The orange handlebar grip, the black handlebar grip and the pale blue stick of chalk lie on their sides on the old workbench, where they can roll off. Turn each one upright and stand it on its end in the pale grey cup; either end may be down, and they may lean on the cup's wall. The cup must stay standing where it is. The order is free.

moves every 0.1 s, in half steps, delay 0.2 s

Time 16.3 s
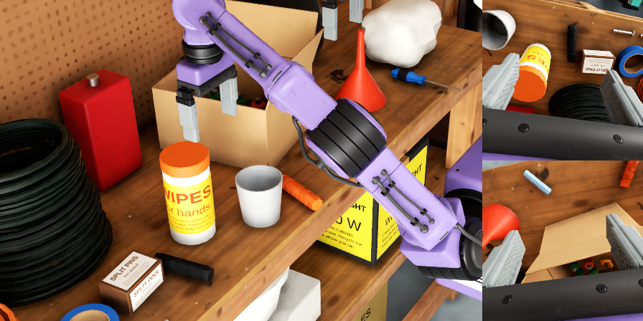C533 R545681649500600500438500421094e616642607 L476677548500600500438500421094e526649487

hold
R501500501
R506504505
R513510515499498499500
R525520526496494499500e522498526
R536528535494492497500e533498538
R546538542493488499500e545498549
R553548546493484499500e555500555
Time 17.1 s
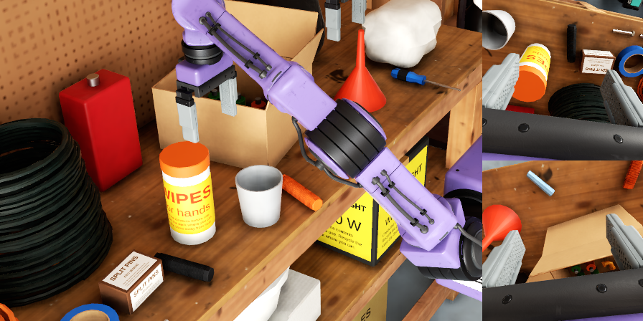C533 R548684652501600498440499420094e619642610 L475677548500600500438500421094e526649487

R560558547492478500500e564506563
R562566542493474502500e574512570
R561572537493468505500e583520575
R558576531495462509500e590528579
R554578524496458513500e594540580
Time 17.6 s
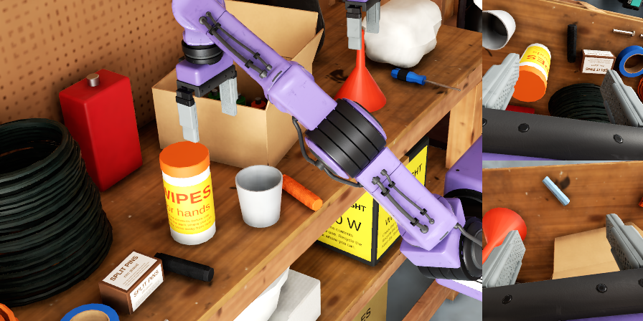C533 R560696662501600493454494411094e633644624 L475677548500600500438500421094e526649487

R548580516498456517500e600554580
R540582512502458521500e601568579
R533586514504460525500e601582576
R526590516506468529500e598596570
R521594519506474532500e594608563
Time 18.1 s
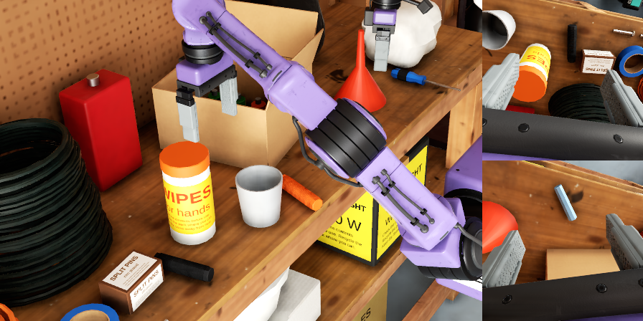C533 R571716666489599491488490401094e654655641 L476677548500600500438500421094e526649487

R515596516506482535500e589618554
R509594511506488535500e583624543
R501586501505492537500e575628530
R494576495506494538500e567628518
R489562488506496538500e563624505
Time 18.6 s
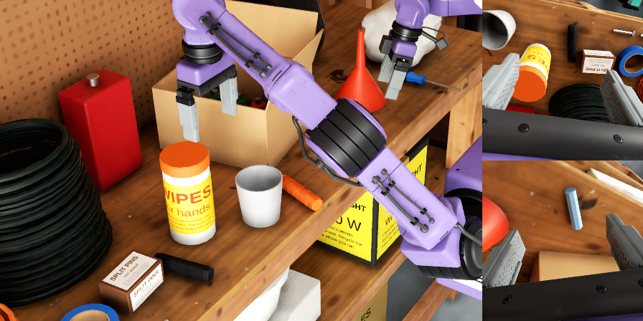C533 R573734669467594492501492400094e672680652 L476677548500600500438500421094e526649487

R486550482506498538500
R483536480505500537500
R482524478503500535500
R483514480503500532500
R484508482504500528500
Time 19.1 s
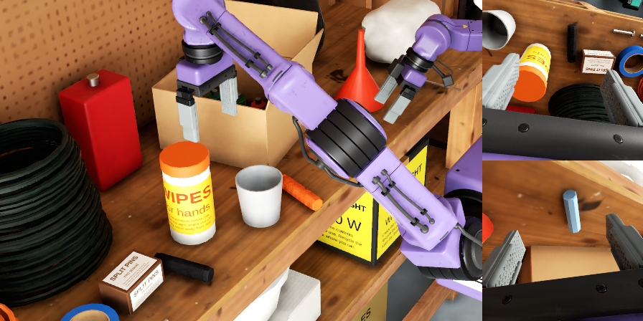C533 R570745666443582495504497400094e684705652 L476677548500600500438500421094e526649487

R487504485504502522500
R491500489504502517500e513538485
R494500492502502513500
hold
hold
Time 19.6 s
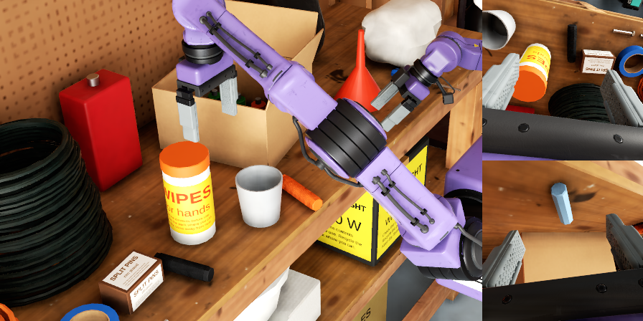C533 R568746663430572497504500400094e688717649 L476677548500600500438500421094e526649487

hold
R494520500500500500464
R489542498499500499460e496478507
R489554498499500499460e495472509
R491554498500500500482e497478506
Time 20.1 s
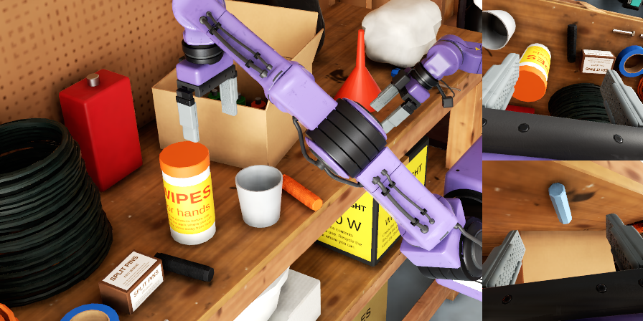C533 R567748662429571497504500400064e688717649 L476677548500600500438500421094e526649487

R496546499
R499534499
R500520500
hold
R500504500
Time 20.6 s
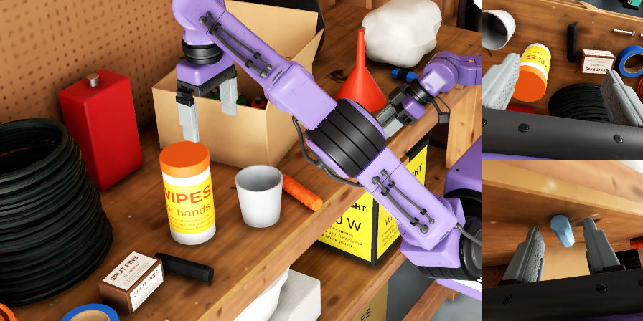C533 R566757662429571497504500400046e687714650 L476677548500600500438500421094e526649487

hold
R500500500500500500460
R500500500500500500460
R500500500500500500460
R500500500500500500482
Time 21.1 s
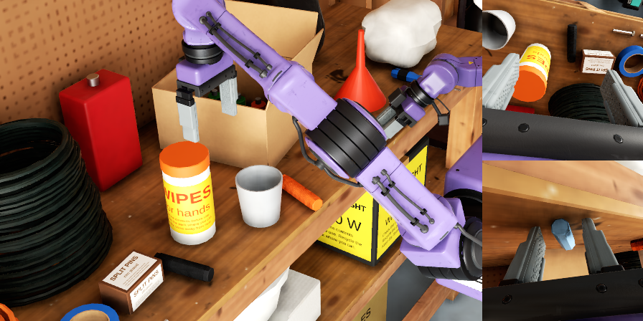C533 R566758662429571497504500400018e687714650 L476677548500600500438500421094e526649487

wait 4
R498478496500492494500
R498456493501484490500
R495440487502472483500
R492440482503466479500
R486442477505460477500e446398524
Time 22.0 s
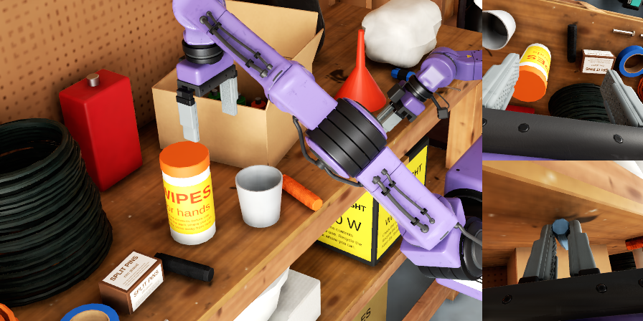C533 R565752661433574492511500401017e685708652 L476677548500600500438500421094e526649487

R483444474505460477500
R479448470507458477500
R477450469507458477500
R476452467509458478500
R473456464510460480500
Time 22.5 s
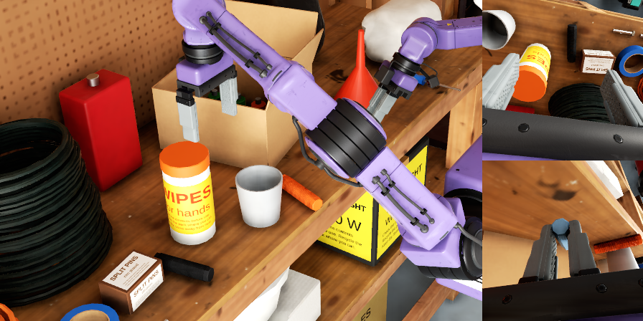C533 R562741656452585479540500408017e671687655 L476677548500600500438500421094e526649487

R470458465513460480500
R468460463515460481500
R467462465515460481500
R467466465516460482500
R466468463518460484500
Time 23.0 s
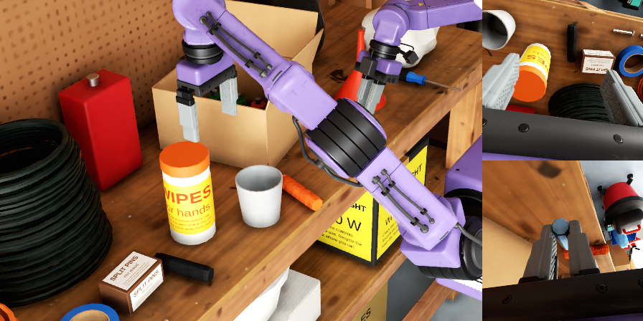C533 R556732648473593476566500425017e654672654 L476677548500600500438500421094e526649487

R466468463518460486500
R464470462518460486500
R463472464521460486500
R460474464522458488500
R459474465522458490500
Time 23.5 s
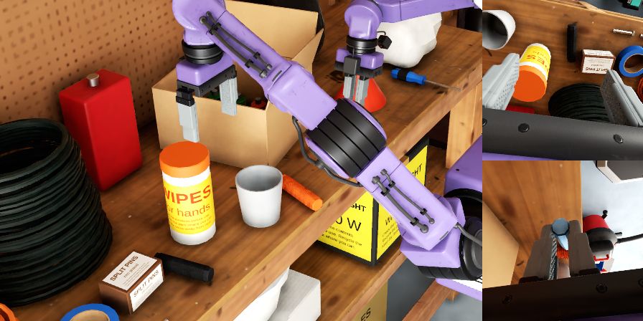C533 R548725641490598483585500448017e637663648 L476677548500600500438500421094e526649487

R457476464522460490500
R457476464522460493500
R457480464524460495500
R457480464524460495500
R456480462525460496500
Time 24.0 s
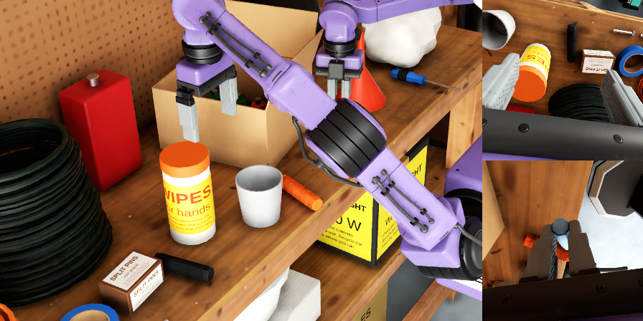C533 R539720633499600499597500476017e623657638 L476677548500600500438500421094e526649487

R454480464524460497500
R453482463524460500500
R452484464526460502500
R450486463524458503500
R449484461524458503500
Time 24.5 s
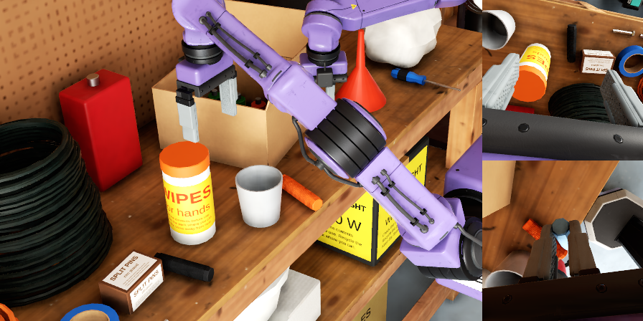C533 R529716625499599517600500506017e613654628 L475677548500600500438500421094e526649487

R449486461524458506500
R449486461523460507500
R449488461523460510500
R447488460523460510500
R446488459522460512500
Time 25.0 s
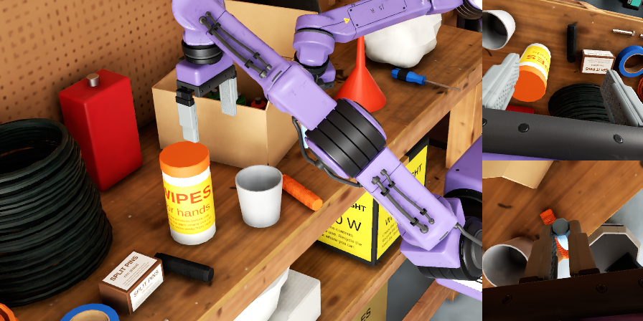C533 R518714617488594532593500535017e606653619 L475677548500600500438500421094e526649487

R446490459520460513500
R445492456520458513500
R444494457521458516500
R445492456519458517500e489500479
R445494456516460518500e491500483
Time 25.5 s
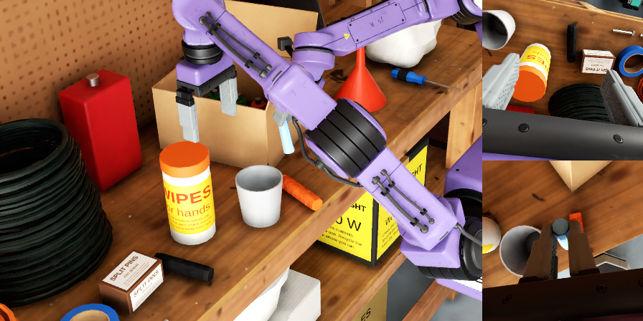C533 R505711607466585540577500564017e602653613 L475677548500600500438500421094e526649487

R445494456516460518500
R444496455515460519500
R445498453514460521500
R451500456512462519500
R467500470508474512500
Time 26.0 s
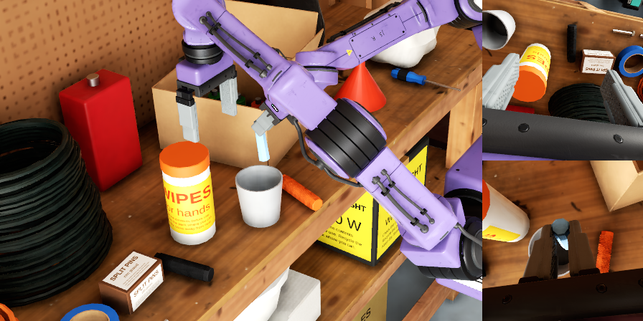C533 R494711598446575537557500582017e600654611 L476677548500600500438500421094e526649487

hold
R496500496500496503500
R500500500
hold
hold
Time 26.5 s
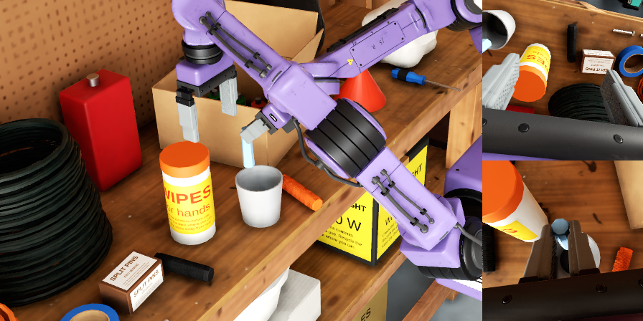C533 R490711594438571533547500588017e599655611 L476677548500600500438500421094e526649487

hold
R501528501
R501556501
R501588501
R499600501
R500600500
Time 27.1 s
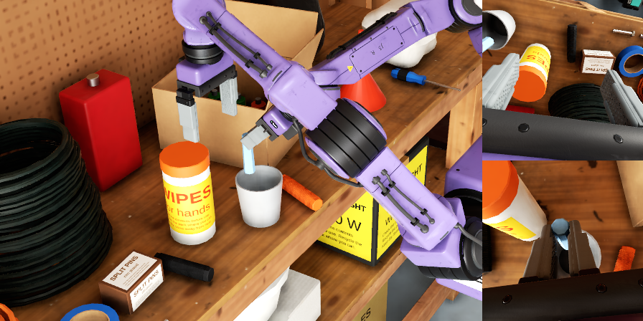C533 R490718595438571533547500588017e597656612 L476677548500600500438500421094e526649487

R500592500e474524493
R501576499
R501562499
R503546500
R503534500
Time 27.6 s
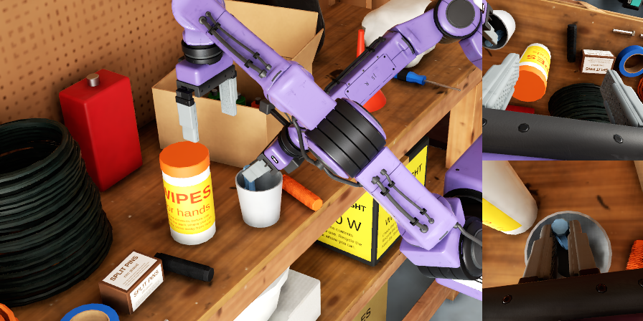C533 R490737594438571533547500588017e592662611 L475677548500600500438500421094e526649487

R501520501
hold
R500502500
hold
hold
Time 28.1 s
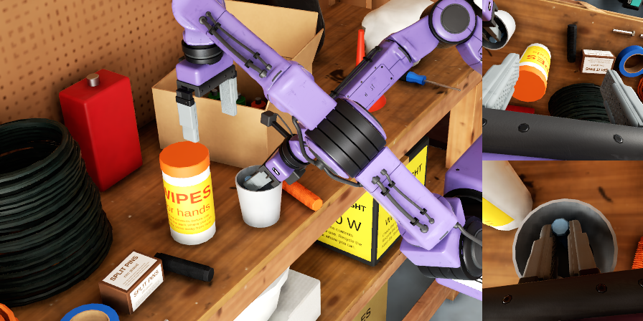C533 R490741595437571533547500588017e591663611 L476677548500600500438500421094e526649487

R500500500500500500514
R500500500500500500507
hold
hold
hold
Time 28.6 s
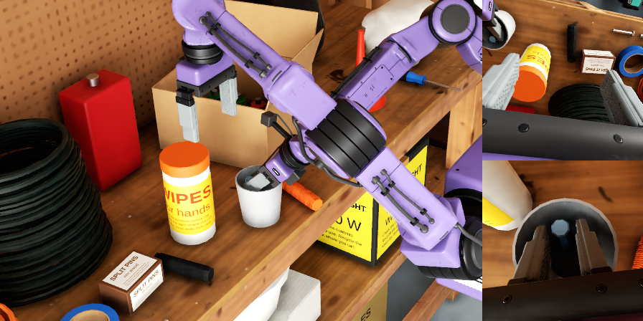C533 R490742594437571533547500588031e591663610 L475677548500600500438500421094e526649487

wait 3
R501498499
R508490497
R515478492
R526460486
R536444481500500500527
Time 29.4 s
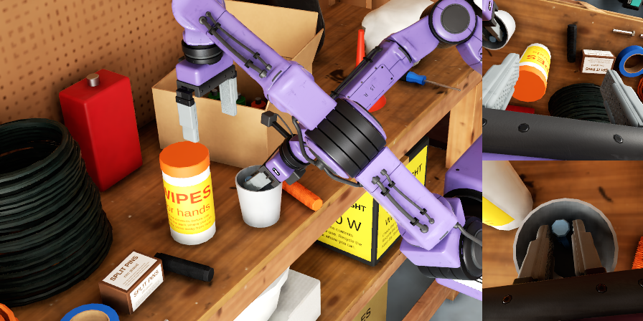C533 R491740594437571533547500588024e592662611 L475677548500600500438500421094e526649487

R543434477
R541436478
R530454484
R515476492
hold
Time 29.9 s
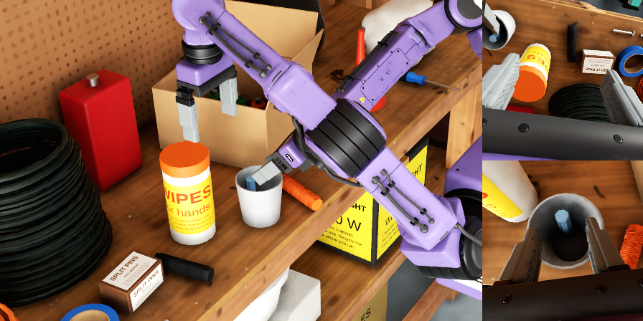C533 R499729590437570533547500588051e599655611 L476677548500600500438500421094e526649487

hold
hold
hold
hold
hold
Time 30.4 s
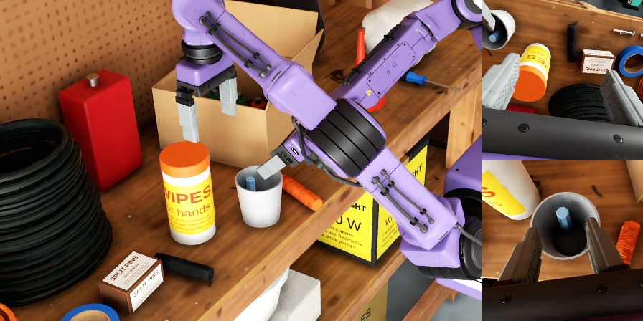C533 R500727590437571533547500588051e600654611 L475677548500600500438500421094e526649487

hold
R522502485497508494500
R547504472495518490500
R572514468492528488500
R587528476489534485500e512484475
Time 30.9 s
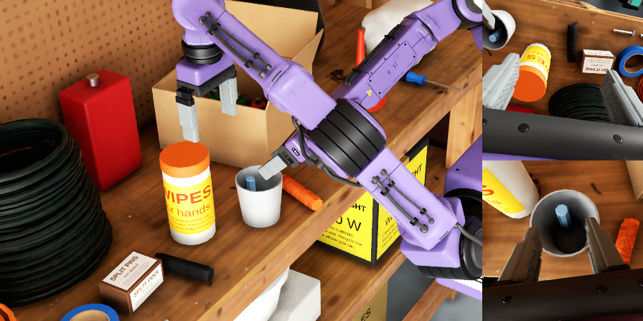C533 R503727588440572535551500586051e600653610 L475677548500600500438500421094e526649487

R588546496488538484500
R580560519486538482500
R563566541485538484500
R548566551487536485500
R532558554487532488500
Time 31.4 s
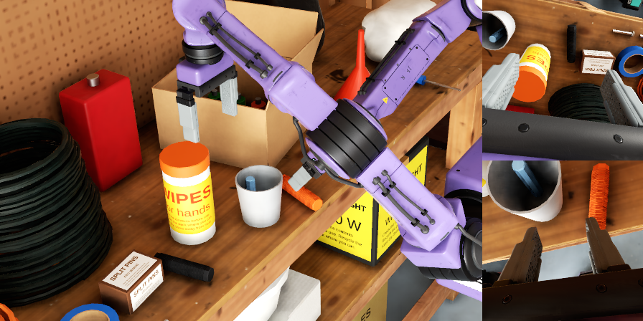C533 R519737588459581541571501570051e602652609 L476677548500600500438500421094e526649487

R521548549490526491500
R511532532493516493500
R506516517497508497500
hold
hold
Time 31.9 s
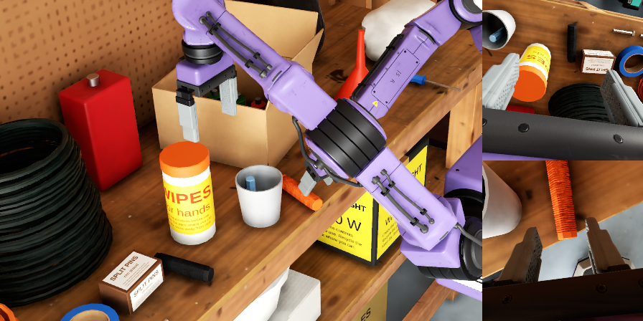C533 R524746597471587541582500557051e600656614 L475677548500600500438500421094e526649487

hold
hold
R497520503
R495542506
R495556506
R495554506
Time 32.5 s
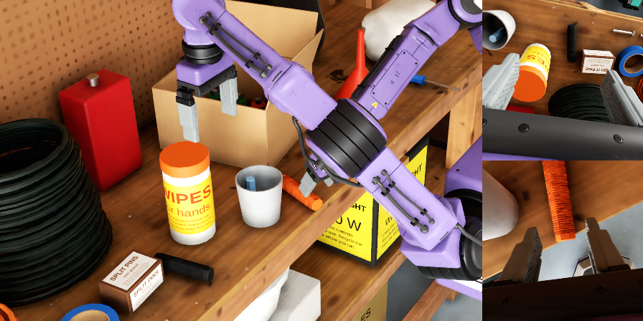C533 R523750597471587541582500557051e598657614 L476677548500600500438500421094e526649487

R499546504
R500534503
R501520501
hold
hold
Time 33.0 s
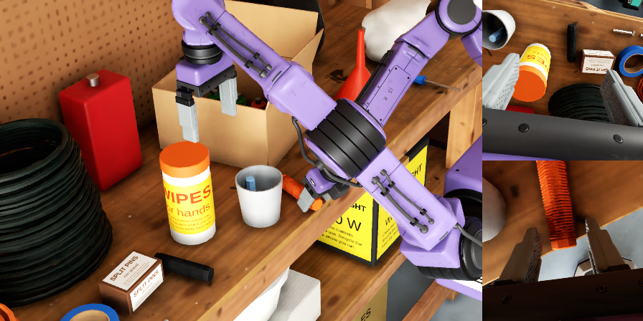C533 R523758598472587541582500557051e594661614 L476677548500600500438500421094e526649487

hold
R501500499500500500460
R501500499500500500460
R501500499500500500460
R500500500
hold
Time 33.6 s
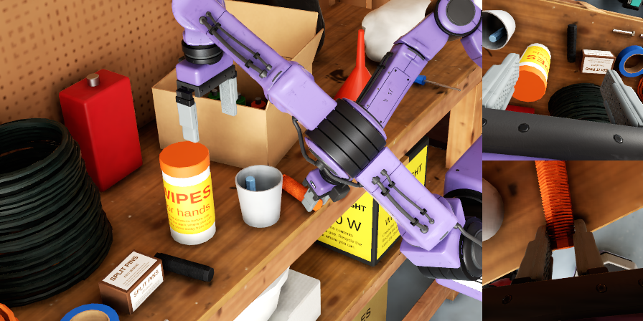C533 R523759598471586541582500557027e594661614 L476677548500600500438500421094e526649487

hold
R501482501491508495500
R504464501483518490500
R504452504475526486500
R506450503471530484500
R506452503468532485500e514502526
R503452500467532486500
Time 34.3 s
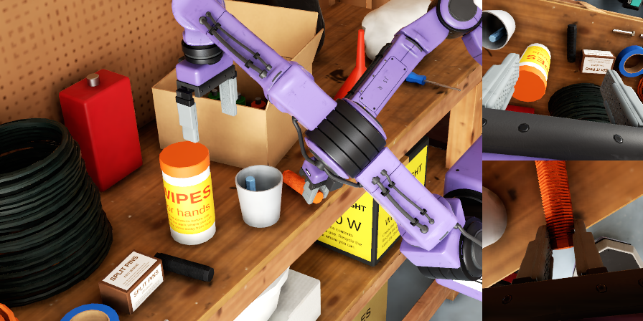C533 R524752598483593533589500546028e596661619 L476677548500600500438500421094e526649487

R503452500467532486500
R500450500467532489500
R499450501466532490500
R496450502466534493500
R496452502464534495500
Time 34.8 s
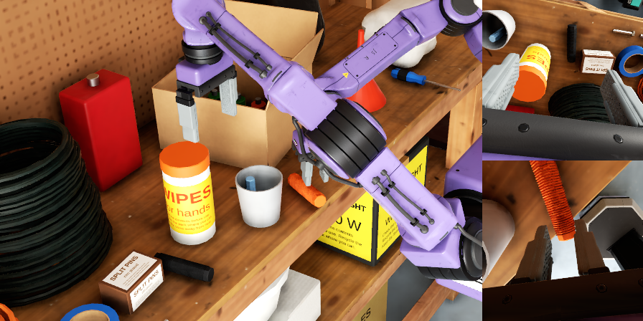C533 R524740598498600509598500521028e599662625 L476677548500600500438500421094e526649487

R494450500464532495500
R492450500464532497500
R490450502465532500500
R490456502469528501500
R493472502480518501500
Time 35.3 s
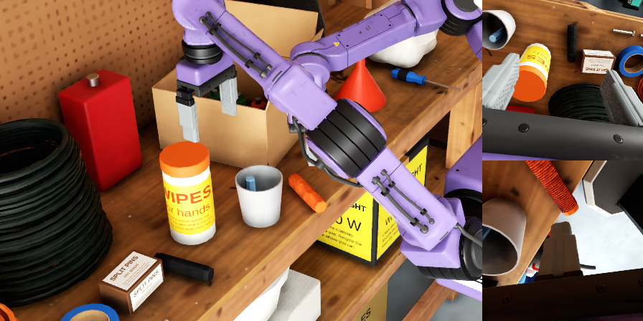C533 R523731598500599486600500499000e602665631 L475677548500600500438500421094e526649487

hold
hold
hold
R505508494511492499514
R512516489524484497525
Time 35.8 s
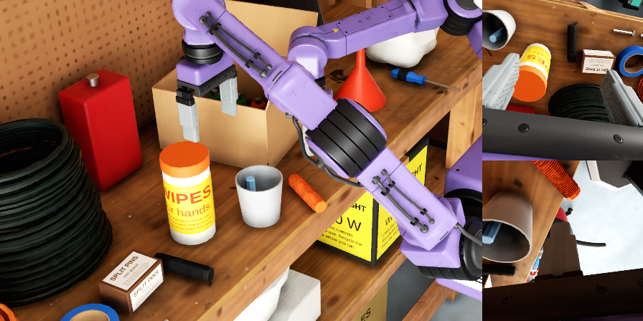C533 R522727599498597477600500491000e603666633 L475677548500600500438500421094e526649487

R516524485534476498500
R515528487535474500512
R512530489537474501500
R510532492536476503512
R508532494537476504500
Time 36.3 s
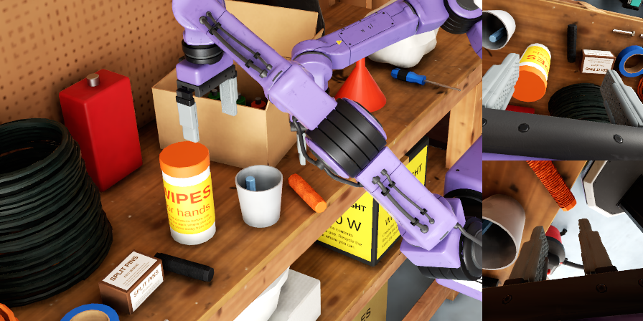C533 R524732596500600498600500506037e601662627 L476677548500600500438500421094e526649487

R508532494536476505503
R507532495537474507500
R505534494536474508500
R503534494534474510500
R503534497534476510500
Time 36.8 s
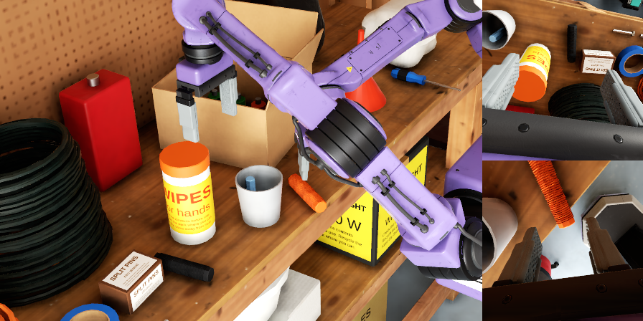C533 R526739595494597525597500524052e599658619 L476677548500600500438500421094e526649487

R501532499533476511500
R501530499532476513500
R500520497522482509500
R501510499
hold
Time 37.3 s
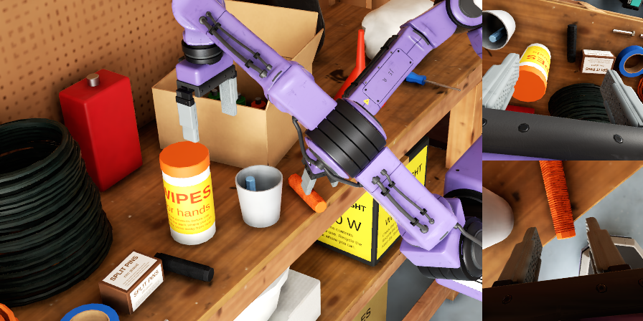C533 R526746594480587545591500541052e598656610 L476677548500600500438500421094e526649487

hold
hold
R500500500
R499512501
R496532507
R496550510501500501500
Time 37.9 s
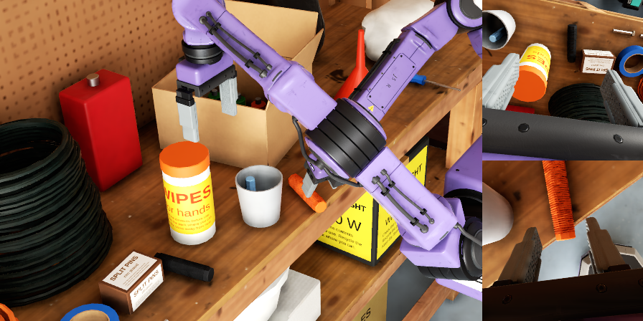C533 R526746595479587545591500542052e597656610 L476677548500600500438500421094e526649487

R496556510
R499552504
R499540501e483516492
R500526500
R500514500
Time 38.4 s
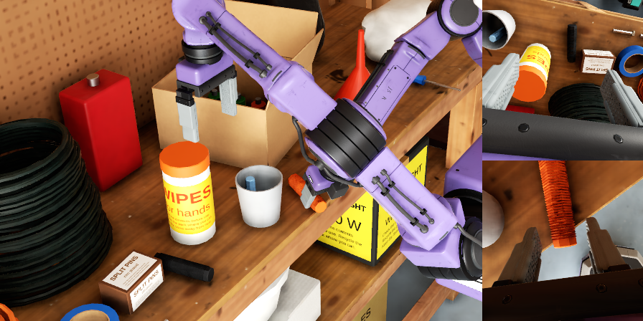C533 R525756596479586546591500542052e593661610 L475677548500600500438500421094e526649487

hold
hold
hold
R500500500500500500460
R501498499500500500460
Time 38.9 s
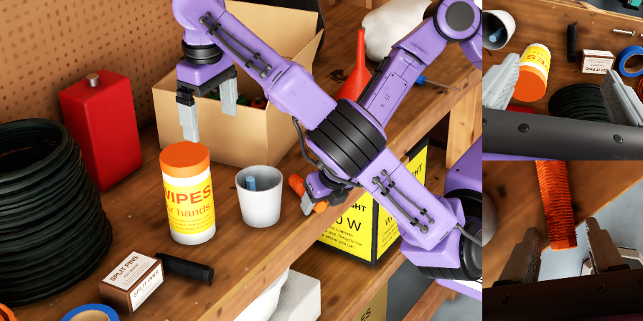C533 R525759596479586546591500542052e592661609 L476677548500600500438500421094e526649487

R501498499500500500460
R500500500500500500490
R500500500500500500490
R500500500500500500490
hold
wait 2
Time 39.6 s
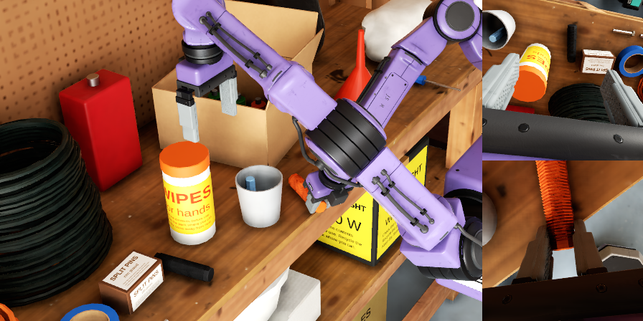C533 R525759596479586546591500542026e592661609 L476677548500600500438500421094e526649487

hold
R503480503490508496500
R506462503480518492500
R506448503471526490500
R504448501467528489500
R503448503464530489500
R501448501463530490500
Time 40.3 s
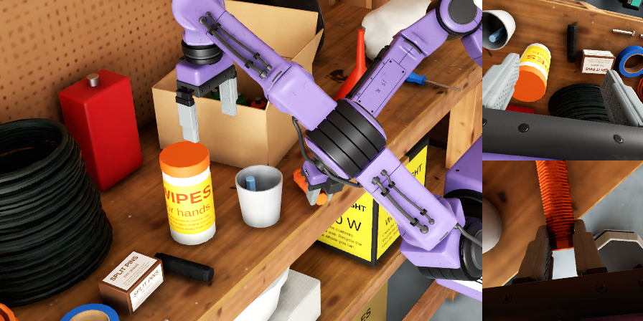C533 R526752596488593535595500530026e595661616 L476677548500600500438500421094e526649487

R499446501463530493500
R497446500462530495500
R497446500463532496500
R496446502462532498500
R493444502462530500500
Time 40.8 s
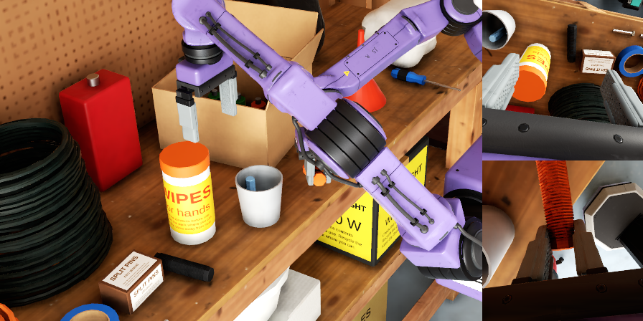C533 R526740596499600509600500508026e600662625 L476677548500600500438500421094e526649487

R489444503462530500500
R487444502462530503500
R486446504461532505500
R483444504461532508500
R480446504462530509500
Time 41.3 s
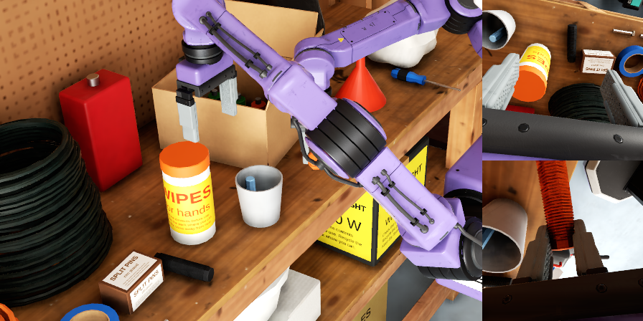C533 R523728597497598481599501485026e605665634 L475677548500600500438500421094e526649487

R476444505464530510500
R473446506464530510500
R471446506464530513500
R466446504464530516500
R463448505465532517500e525514526
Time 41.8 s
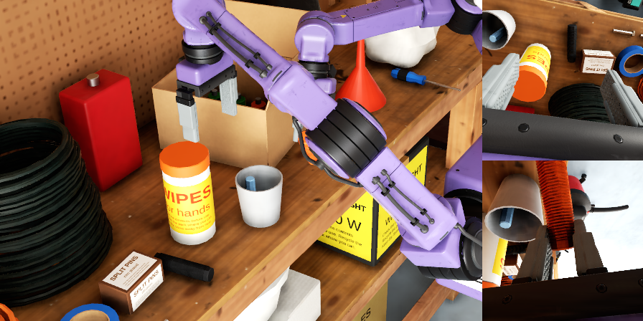C533 R518717598483589457593500463026e609669641 L476677548500600500438500421094e526649487

R460448502466532520500
R456452501467532521500
R450456498469530523500
R446462494469530523500
R441470490470530524500
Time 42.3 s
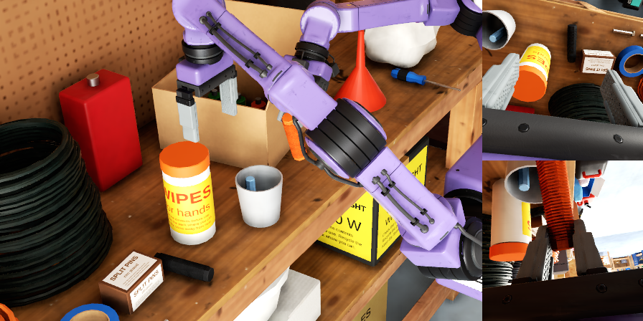C533 R509706598460572444582500442026e613673646 L476677548500600500438500421094e526649487

R441482484471530525500
R447488481474530525500
R464494486483522519500
hold
R496500496
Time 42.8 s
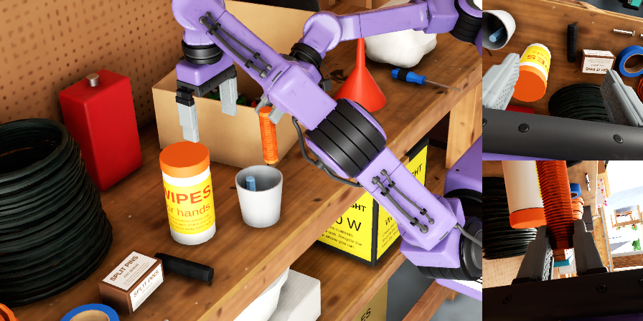C533 R498702595437552442568500426026e613678649 L475677548500600500438500421094e526649487

R499500499499500501500
hold
hold
R501500499
R501514499
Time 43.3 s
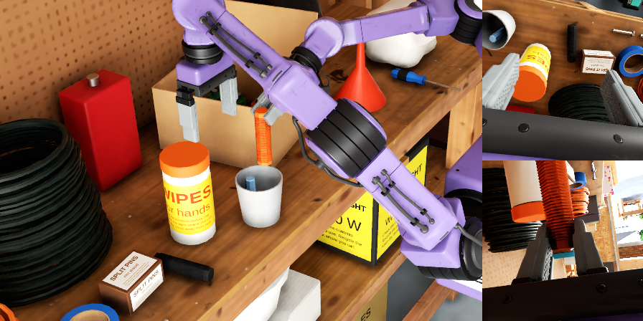C533 R497702595435550442567500425026e613679649 L476677548500600500438500421094e526649487

R501542499
R501572499
R500596500
R499602501
R500598500
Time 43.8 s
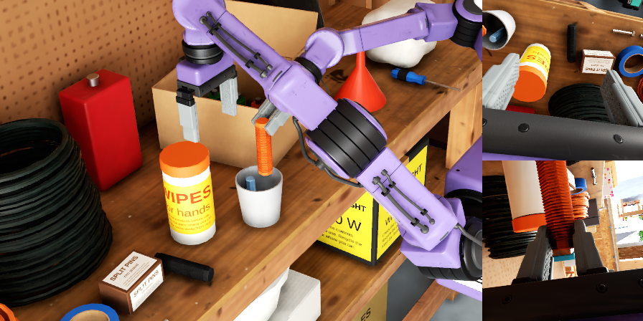C533 R497712595435550442567500425026e613683651 L476677548500600500438500421094e526649487

R500584500
R503570500
R503556500
R500542500
R500526500
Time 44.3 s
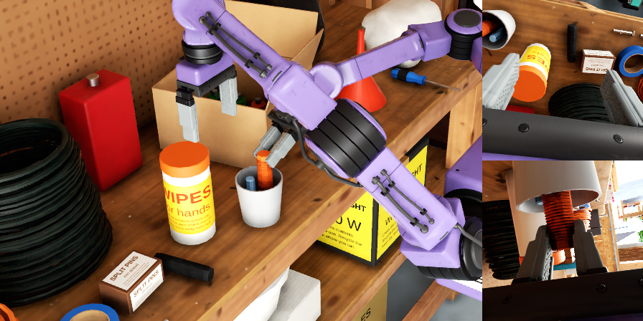C533 R497730595436550442567500425026e612691653 L476677548500600500438500421094e526649487

R500514500
hold
hold
R501500499500500500514
R500500500500500500507
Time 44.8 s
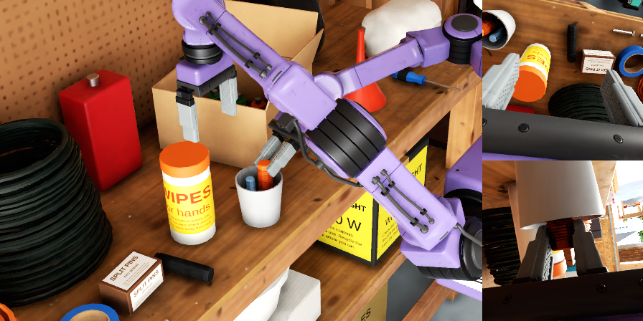C533 R497733595435550442567500425026e611693653 L476677548500600500438500421094e526649487

hold
hold
R503498500
R510488507
R519474517
R536452532
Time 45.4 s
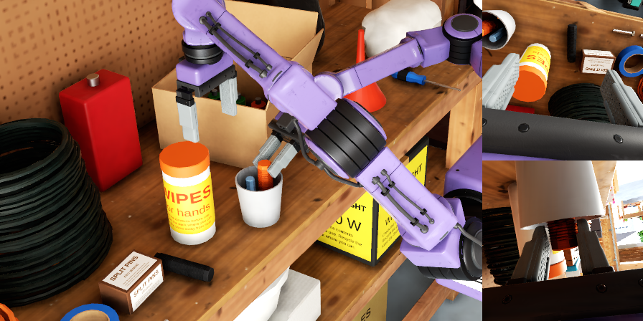C533 R497733595435550442567500425033e612693653 L476677548500600500438500421094e526649487

R552434544500500500506
R564418555
R571414559500498500510
R568420559
R562432554
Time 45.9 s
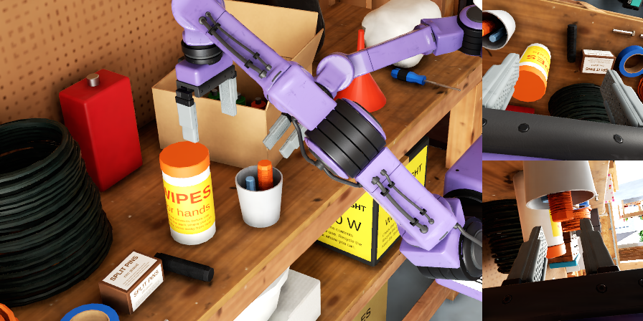C533 R506721603435550443566500425049e625688657 L476677548500600500438500421094e526649487

R543454536
hold
hold
hold
hold
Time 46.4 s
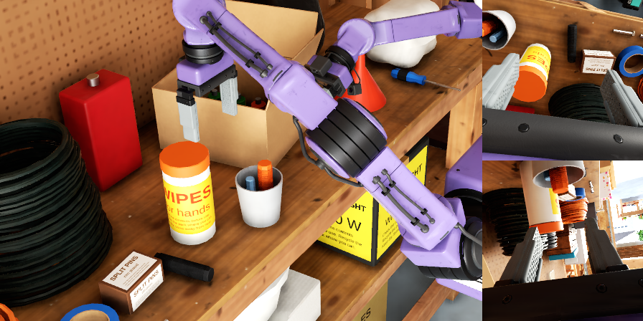C533 R516710612435550442567500426050e634686659 L476677548500600500438500421094e526649487

hold
L499502499500502500500
L490514491496510502500
L473540476490524505500
L455572457483546509500e477524469
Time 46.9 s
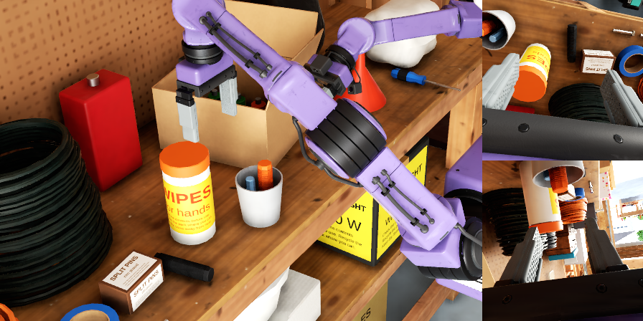C533 R516710612436550442567500426050e634686659 L475678548500600500437500422094e526649487

L439604439476568511500e465538452
L430630428469592513500e459550441
L427652426464614513500e456562433
L433666431460636512500e458574424
L446672446457654512500e461586418
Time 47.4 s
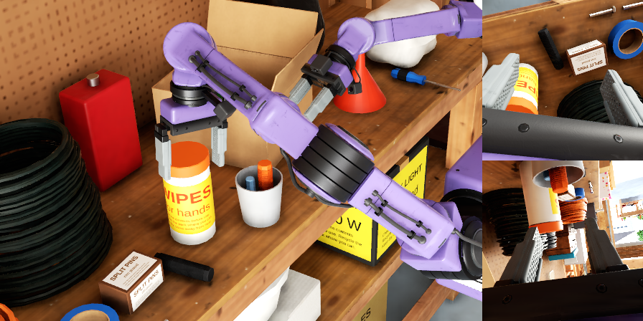C533 R516710611436550442567500426050e634686659 L463700535488598485407483466094e519657477

L464666468455666513500e468596414
L483650492458670516500e476602413
L499628518461668522500e486604417
L518602540467662527500e498602422
L535578556470650533500e507596430
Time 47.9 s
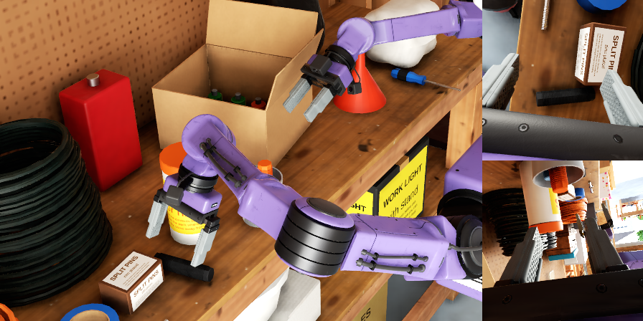C533 R516710611436550442567500426050e634686659 L455734529458590488439482577094e513677459

L547552564476632535500e511588440
L553532564481612536500e512580454
L549516556487588532500e514566461
L539506541491562524500
L524502524497534516500
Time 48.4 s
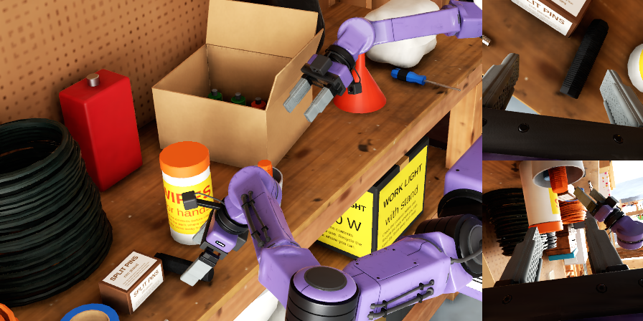C533 R516710611436550442567500426050e634686659 L464745541441578522531496595094e514694447

L512500511499516507500
hold
hold
hold
L494522503500500500468
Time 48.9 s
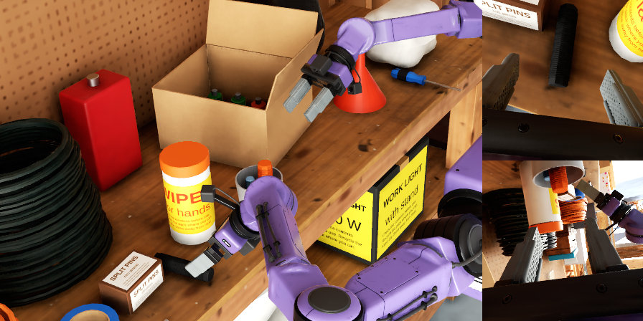C533 R516710612436550442567500426050e634686659 L467746544440574530545500589094e516698445

L490542505500498500460
L489556506500498500463
L490554505
L496546502
L500534500
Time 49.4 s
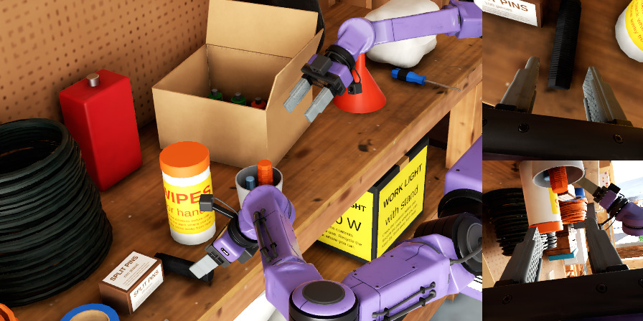C533 R516710612436550442567500426050e634686659 L465753545440574530544500590052e514696448

L501520499
hold
hold
hold
L500500500500500500460
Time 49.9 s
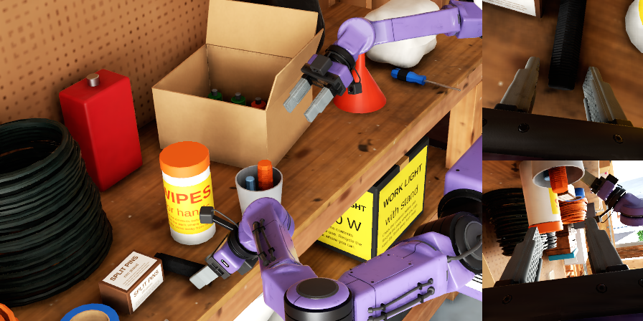C533 R516710612436550442567500426050e634686659 L465758545440574530545500590052e513697449

L500500500500500500460
L500500500500500500460
L500500500500500500490
L500500500500500500490
L500500500500500500490
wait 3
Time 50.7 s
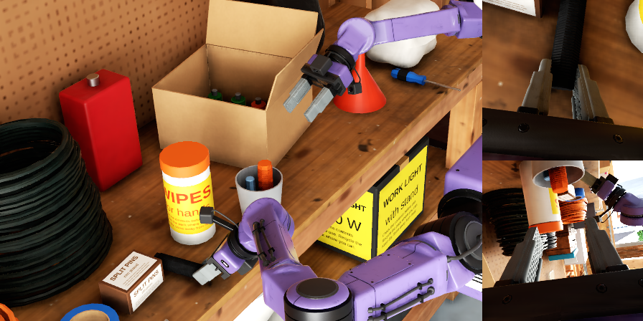C533 R516710611436550442567500426050e634686659 L465758545440574530545500590026e513697449

hold
L501470501
L502436504
L505400510
L509382514
L514372521
L515376525498496496500
L515402522495486487500
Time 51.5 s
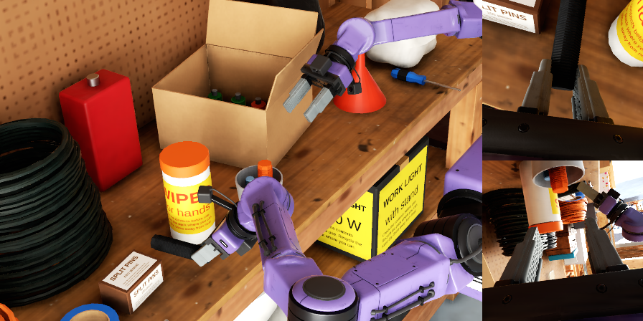C533 R516710611436550442567500426050e634686659 L466742547440574530545500589026e514692448

L513434515492476479500
L513456509489468474500
L513464509489466471500
L515466511491464468500
L516468512494464468500
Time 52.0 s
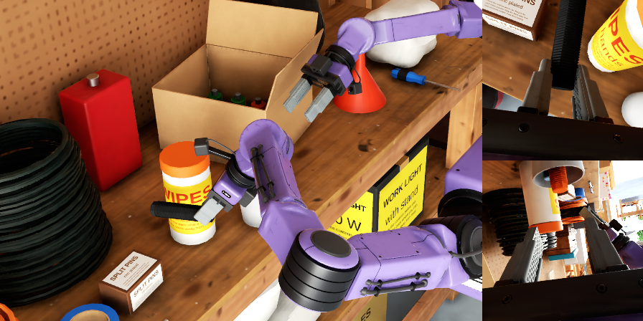C533 R516710612436550442567500426050e634686659 L469724550446582518531500595026e513676459

L518468513494464468500
L519468515497466468500
L521468516497466468500
L521468516500464467500
L519468517501464469500
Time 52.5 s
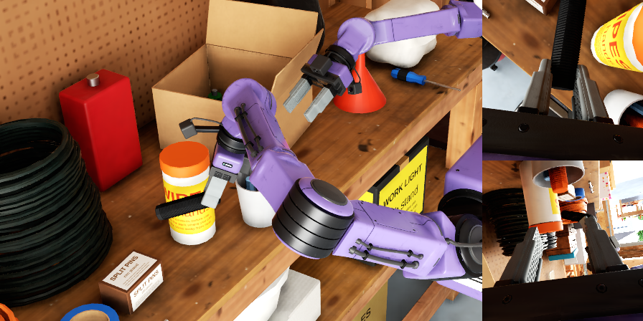C533 R516710612436550442567500426050e634686659 L472718553465594502505500600026e513667472

L521468519504464469500
L521470522505464467500
L522470523505464467500
L522470526507466469500
L524472527510466468500
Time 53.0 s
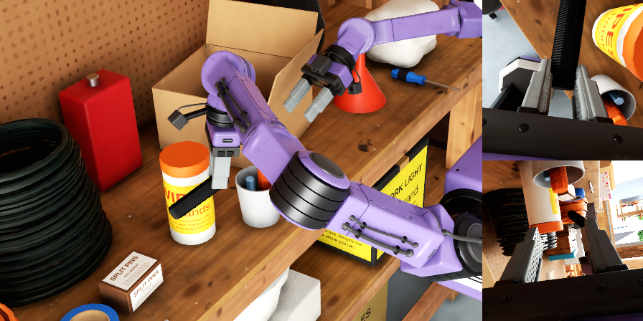C533 R516710612436550442567500426050e634686659 L476711557489599498478500598026e512664481

L523472529513464471500
L524472530514464470500
L523472531516464471500
L523474534517464472500
L523476534519464474500
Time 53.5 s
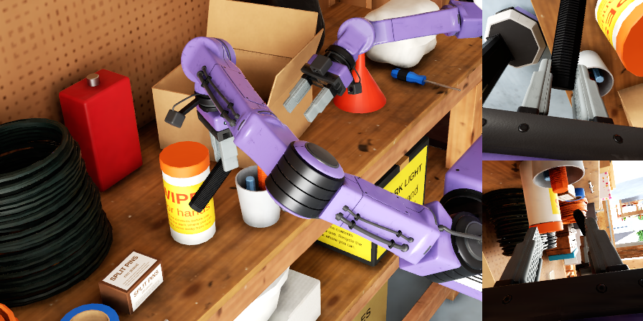C533 R516710612436550442567500426050e634686659 L481705563512599506454500589026e511664485

L522476536520464472500
L523478537521464473500
L522478539523466475500
L523480540523466478500
L522480541526464478500
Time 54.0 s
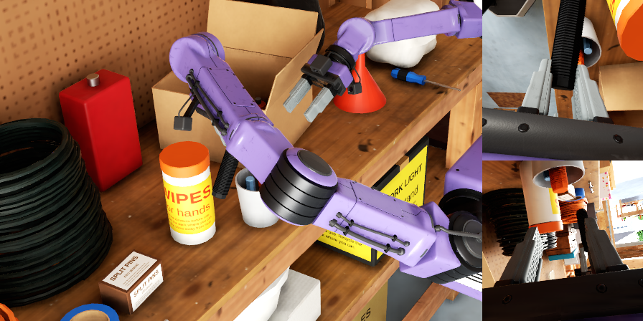C533 R516710612436550442567500426050e634686659 L486700571527593525432500573026e508668484

L522484541527464479500
L520486543529464480500
L519488542529464483500
L519490542529464483500
L519492542530464484500
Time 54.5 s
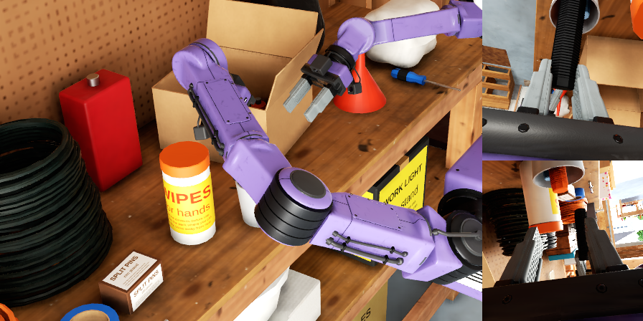C533 R516710612436550442567500426050e634686659 L490696580531581549415500553026e506674478

L518496540531466487500
L514496529521476492500
L508498515511488497500
hold
hold
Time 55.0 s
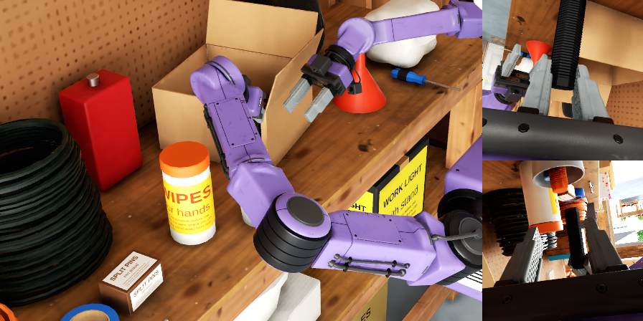C533 R516710611436550442567500426050e634686659 L494695588523567570405500531026e506679472

hold
hold
L499526499
L500554500
L500586500
L500602500
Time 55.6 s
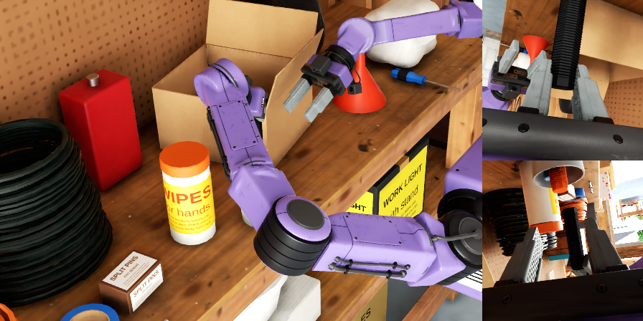C533 R516710611436550442567500426050e634686659 L494697588523567571405500531026e506680471

L499608499
L500604497
L501594499
L501584499
L501570499
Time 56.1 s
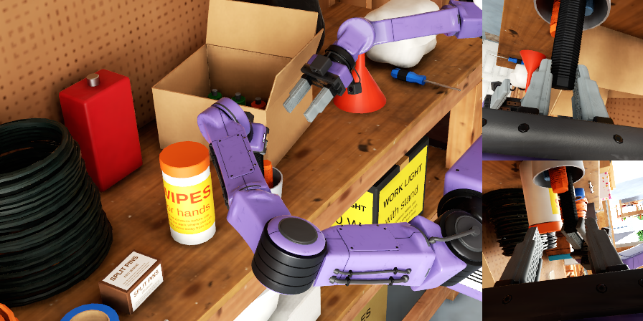C533 R516710612436550442567500426050e634686659 L494718588523567571405500531026e504687469

L500558500
L500542500
L500532500
L501518499
hold
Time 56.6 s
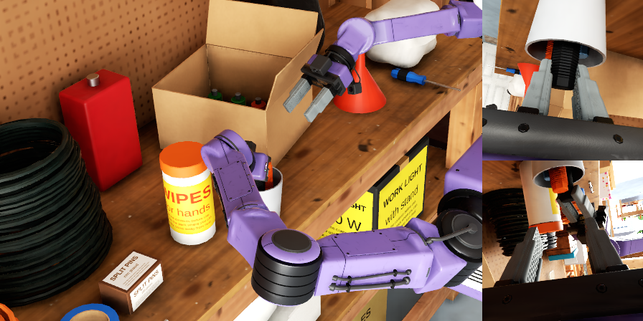C533 R516710612436550442567500426050e634686659 L494732588523567571405500531026e503691468

hold
hold
L500500500500500500515
L500500500500500500507
hold
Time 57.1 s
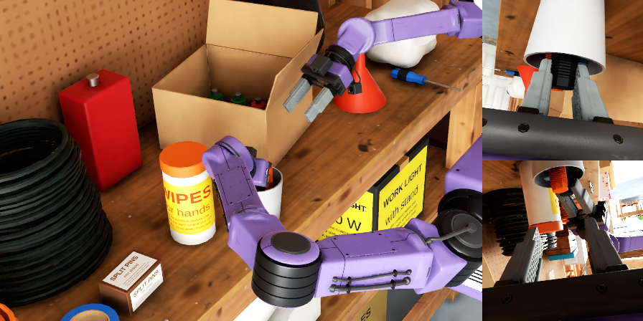C533 R516710612436550442567500426050e634686659 L494733588523567571405500531026e503691468

hold
L498492496
L495480485
L490460469
L485438451
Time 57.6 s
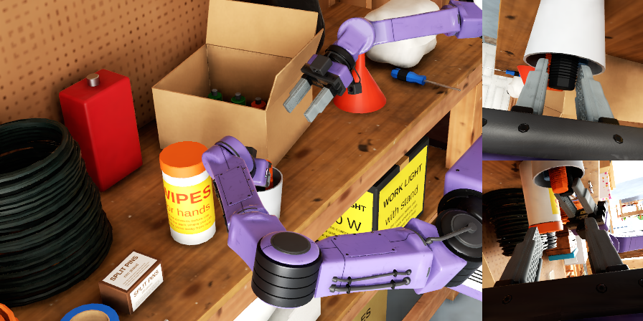C533 R516710612436550442567500426050e634686659 L494733588523567571405500531033e503691468

L480420436500500500506
L475410423
L473412419500500500510
L473422419
L480444436
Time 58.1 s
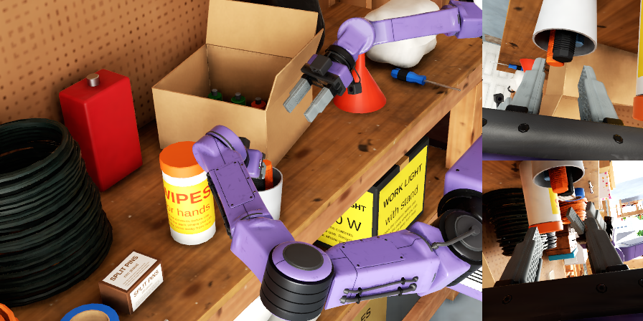C533 R516710611436550442567500426050e634686659 L490718576523567571405500531049e508691458

L487468461
hold
hold
hold
hold
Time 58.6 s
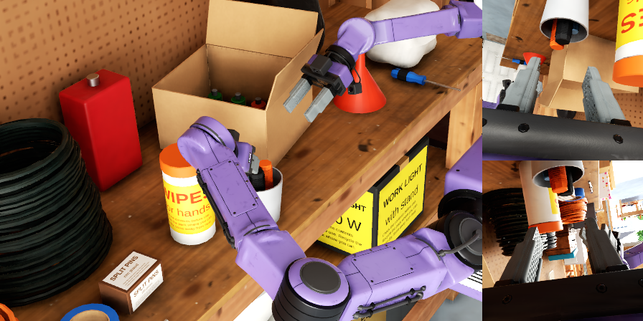C533 R516710611436550442567500426050e634686659 L486709565523566571405500531050e511692453

hold
hold
hold
hold
hold
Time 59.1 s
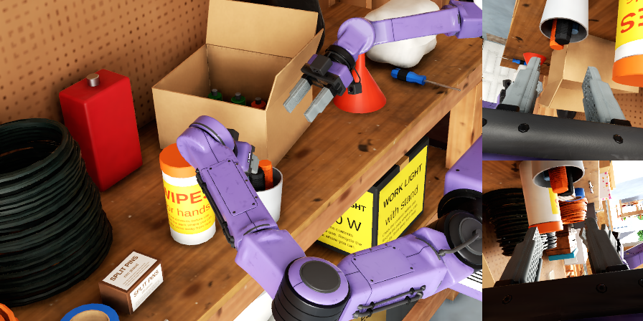C533 R516710611436550442567500426050e634686659 L486709565523567571405500531050e511692453

hold
hold
hold
hold
hold
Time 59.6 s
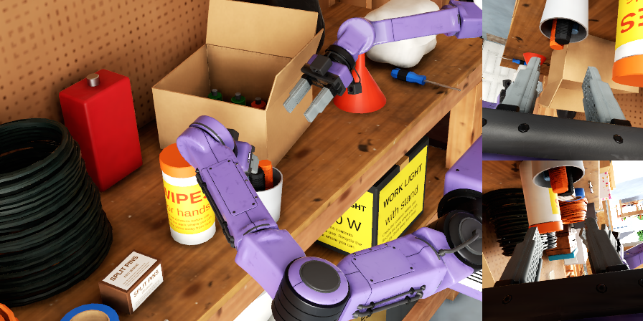C533 R516710612436550442567500426050e634686659 L486709566523567571405500531050e511692454

done
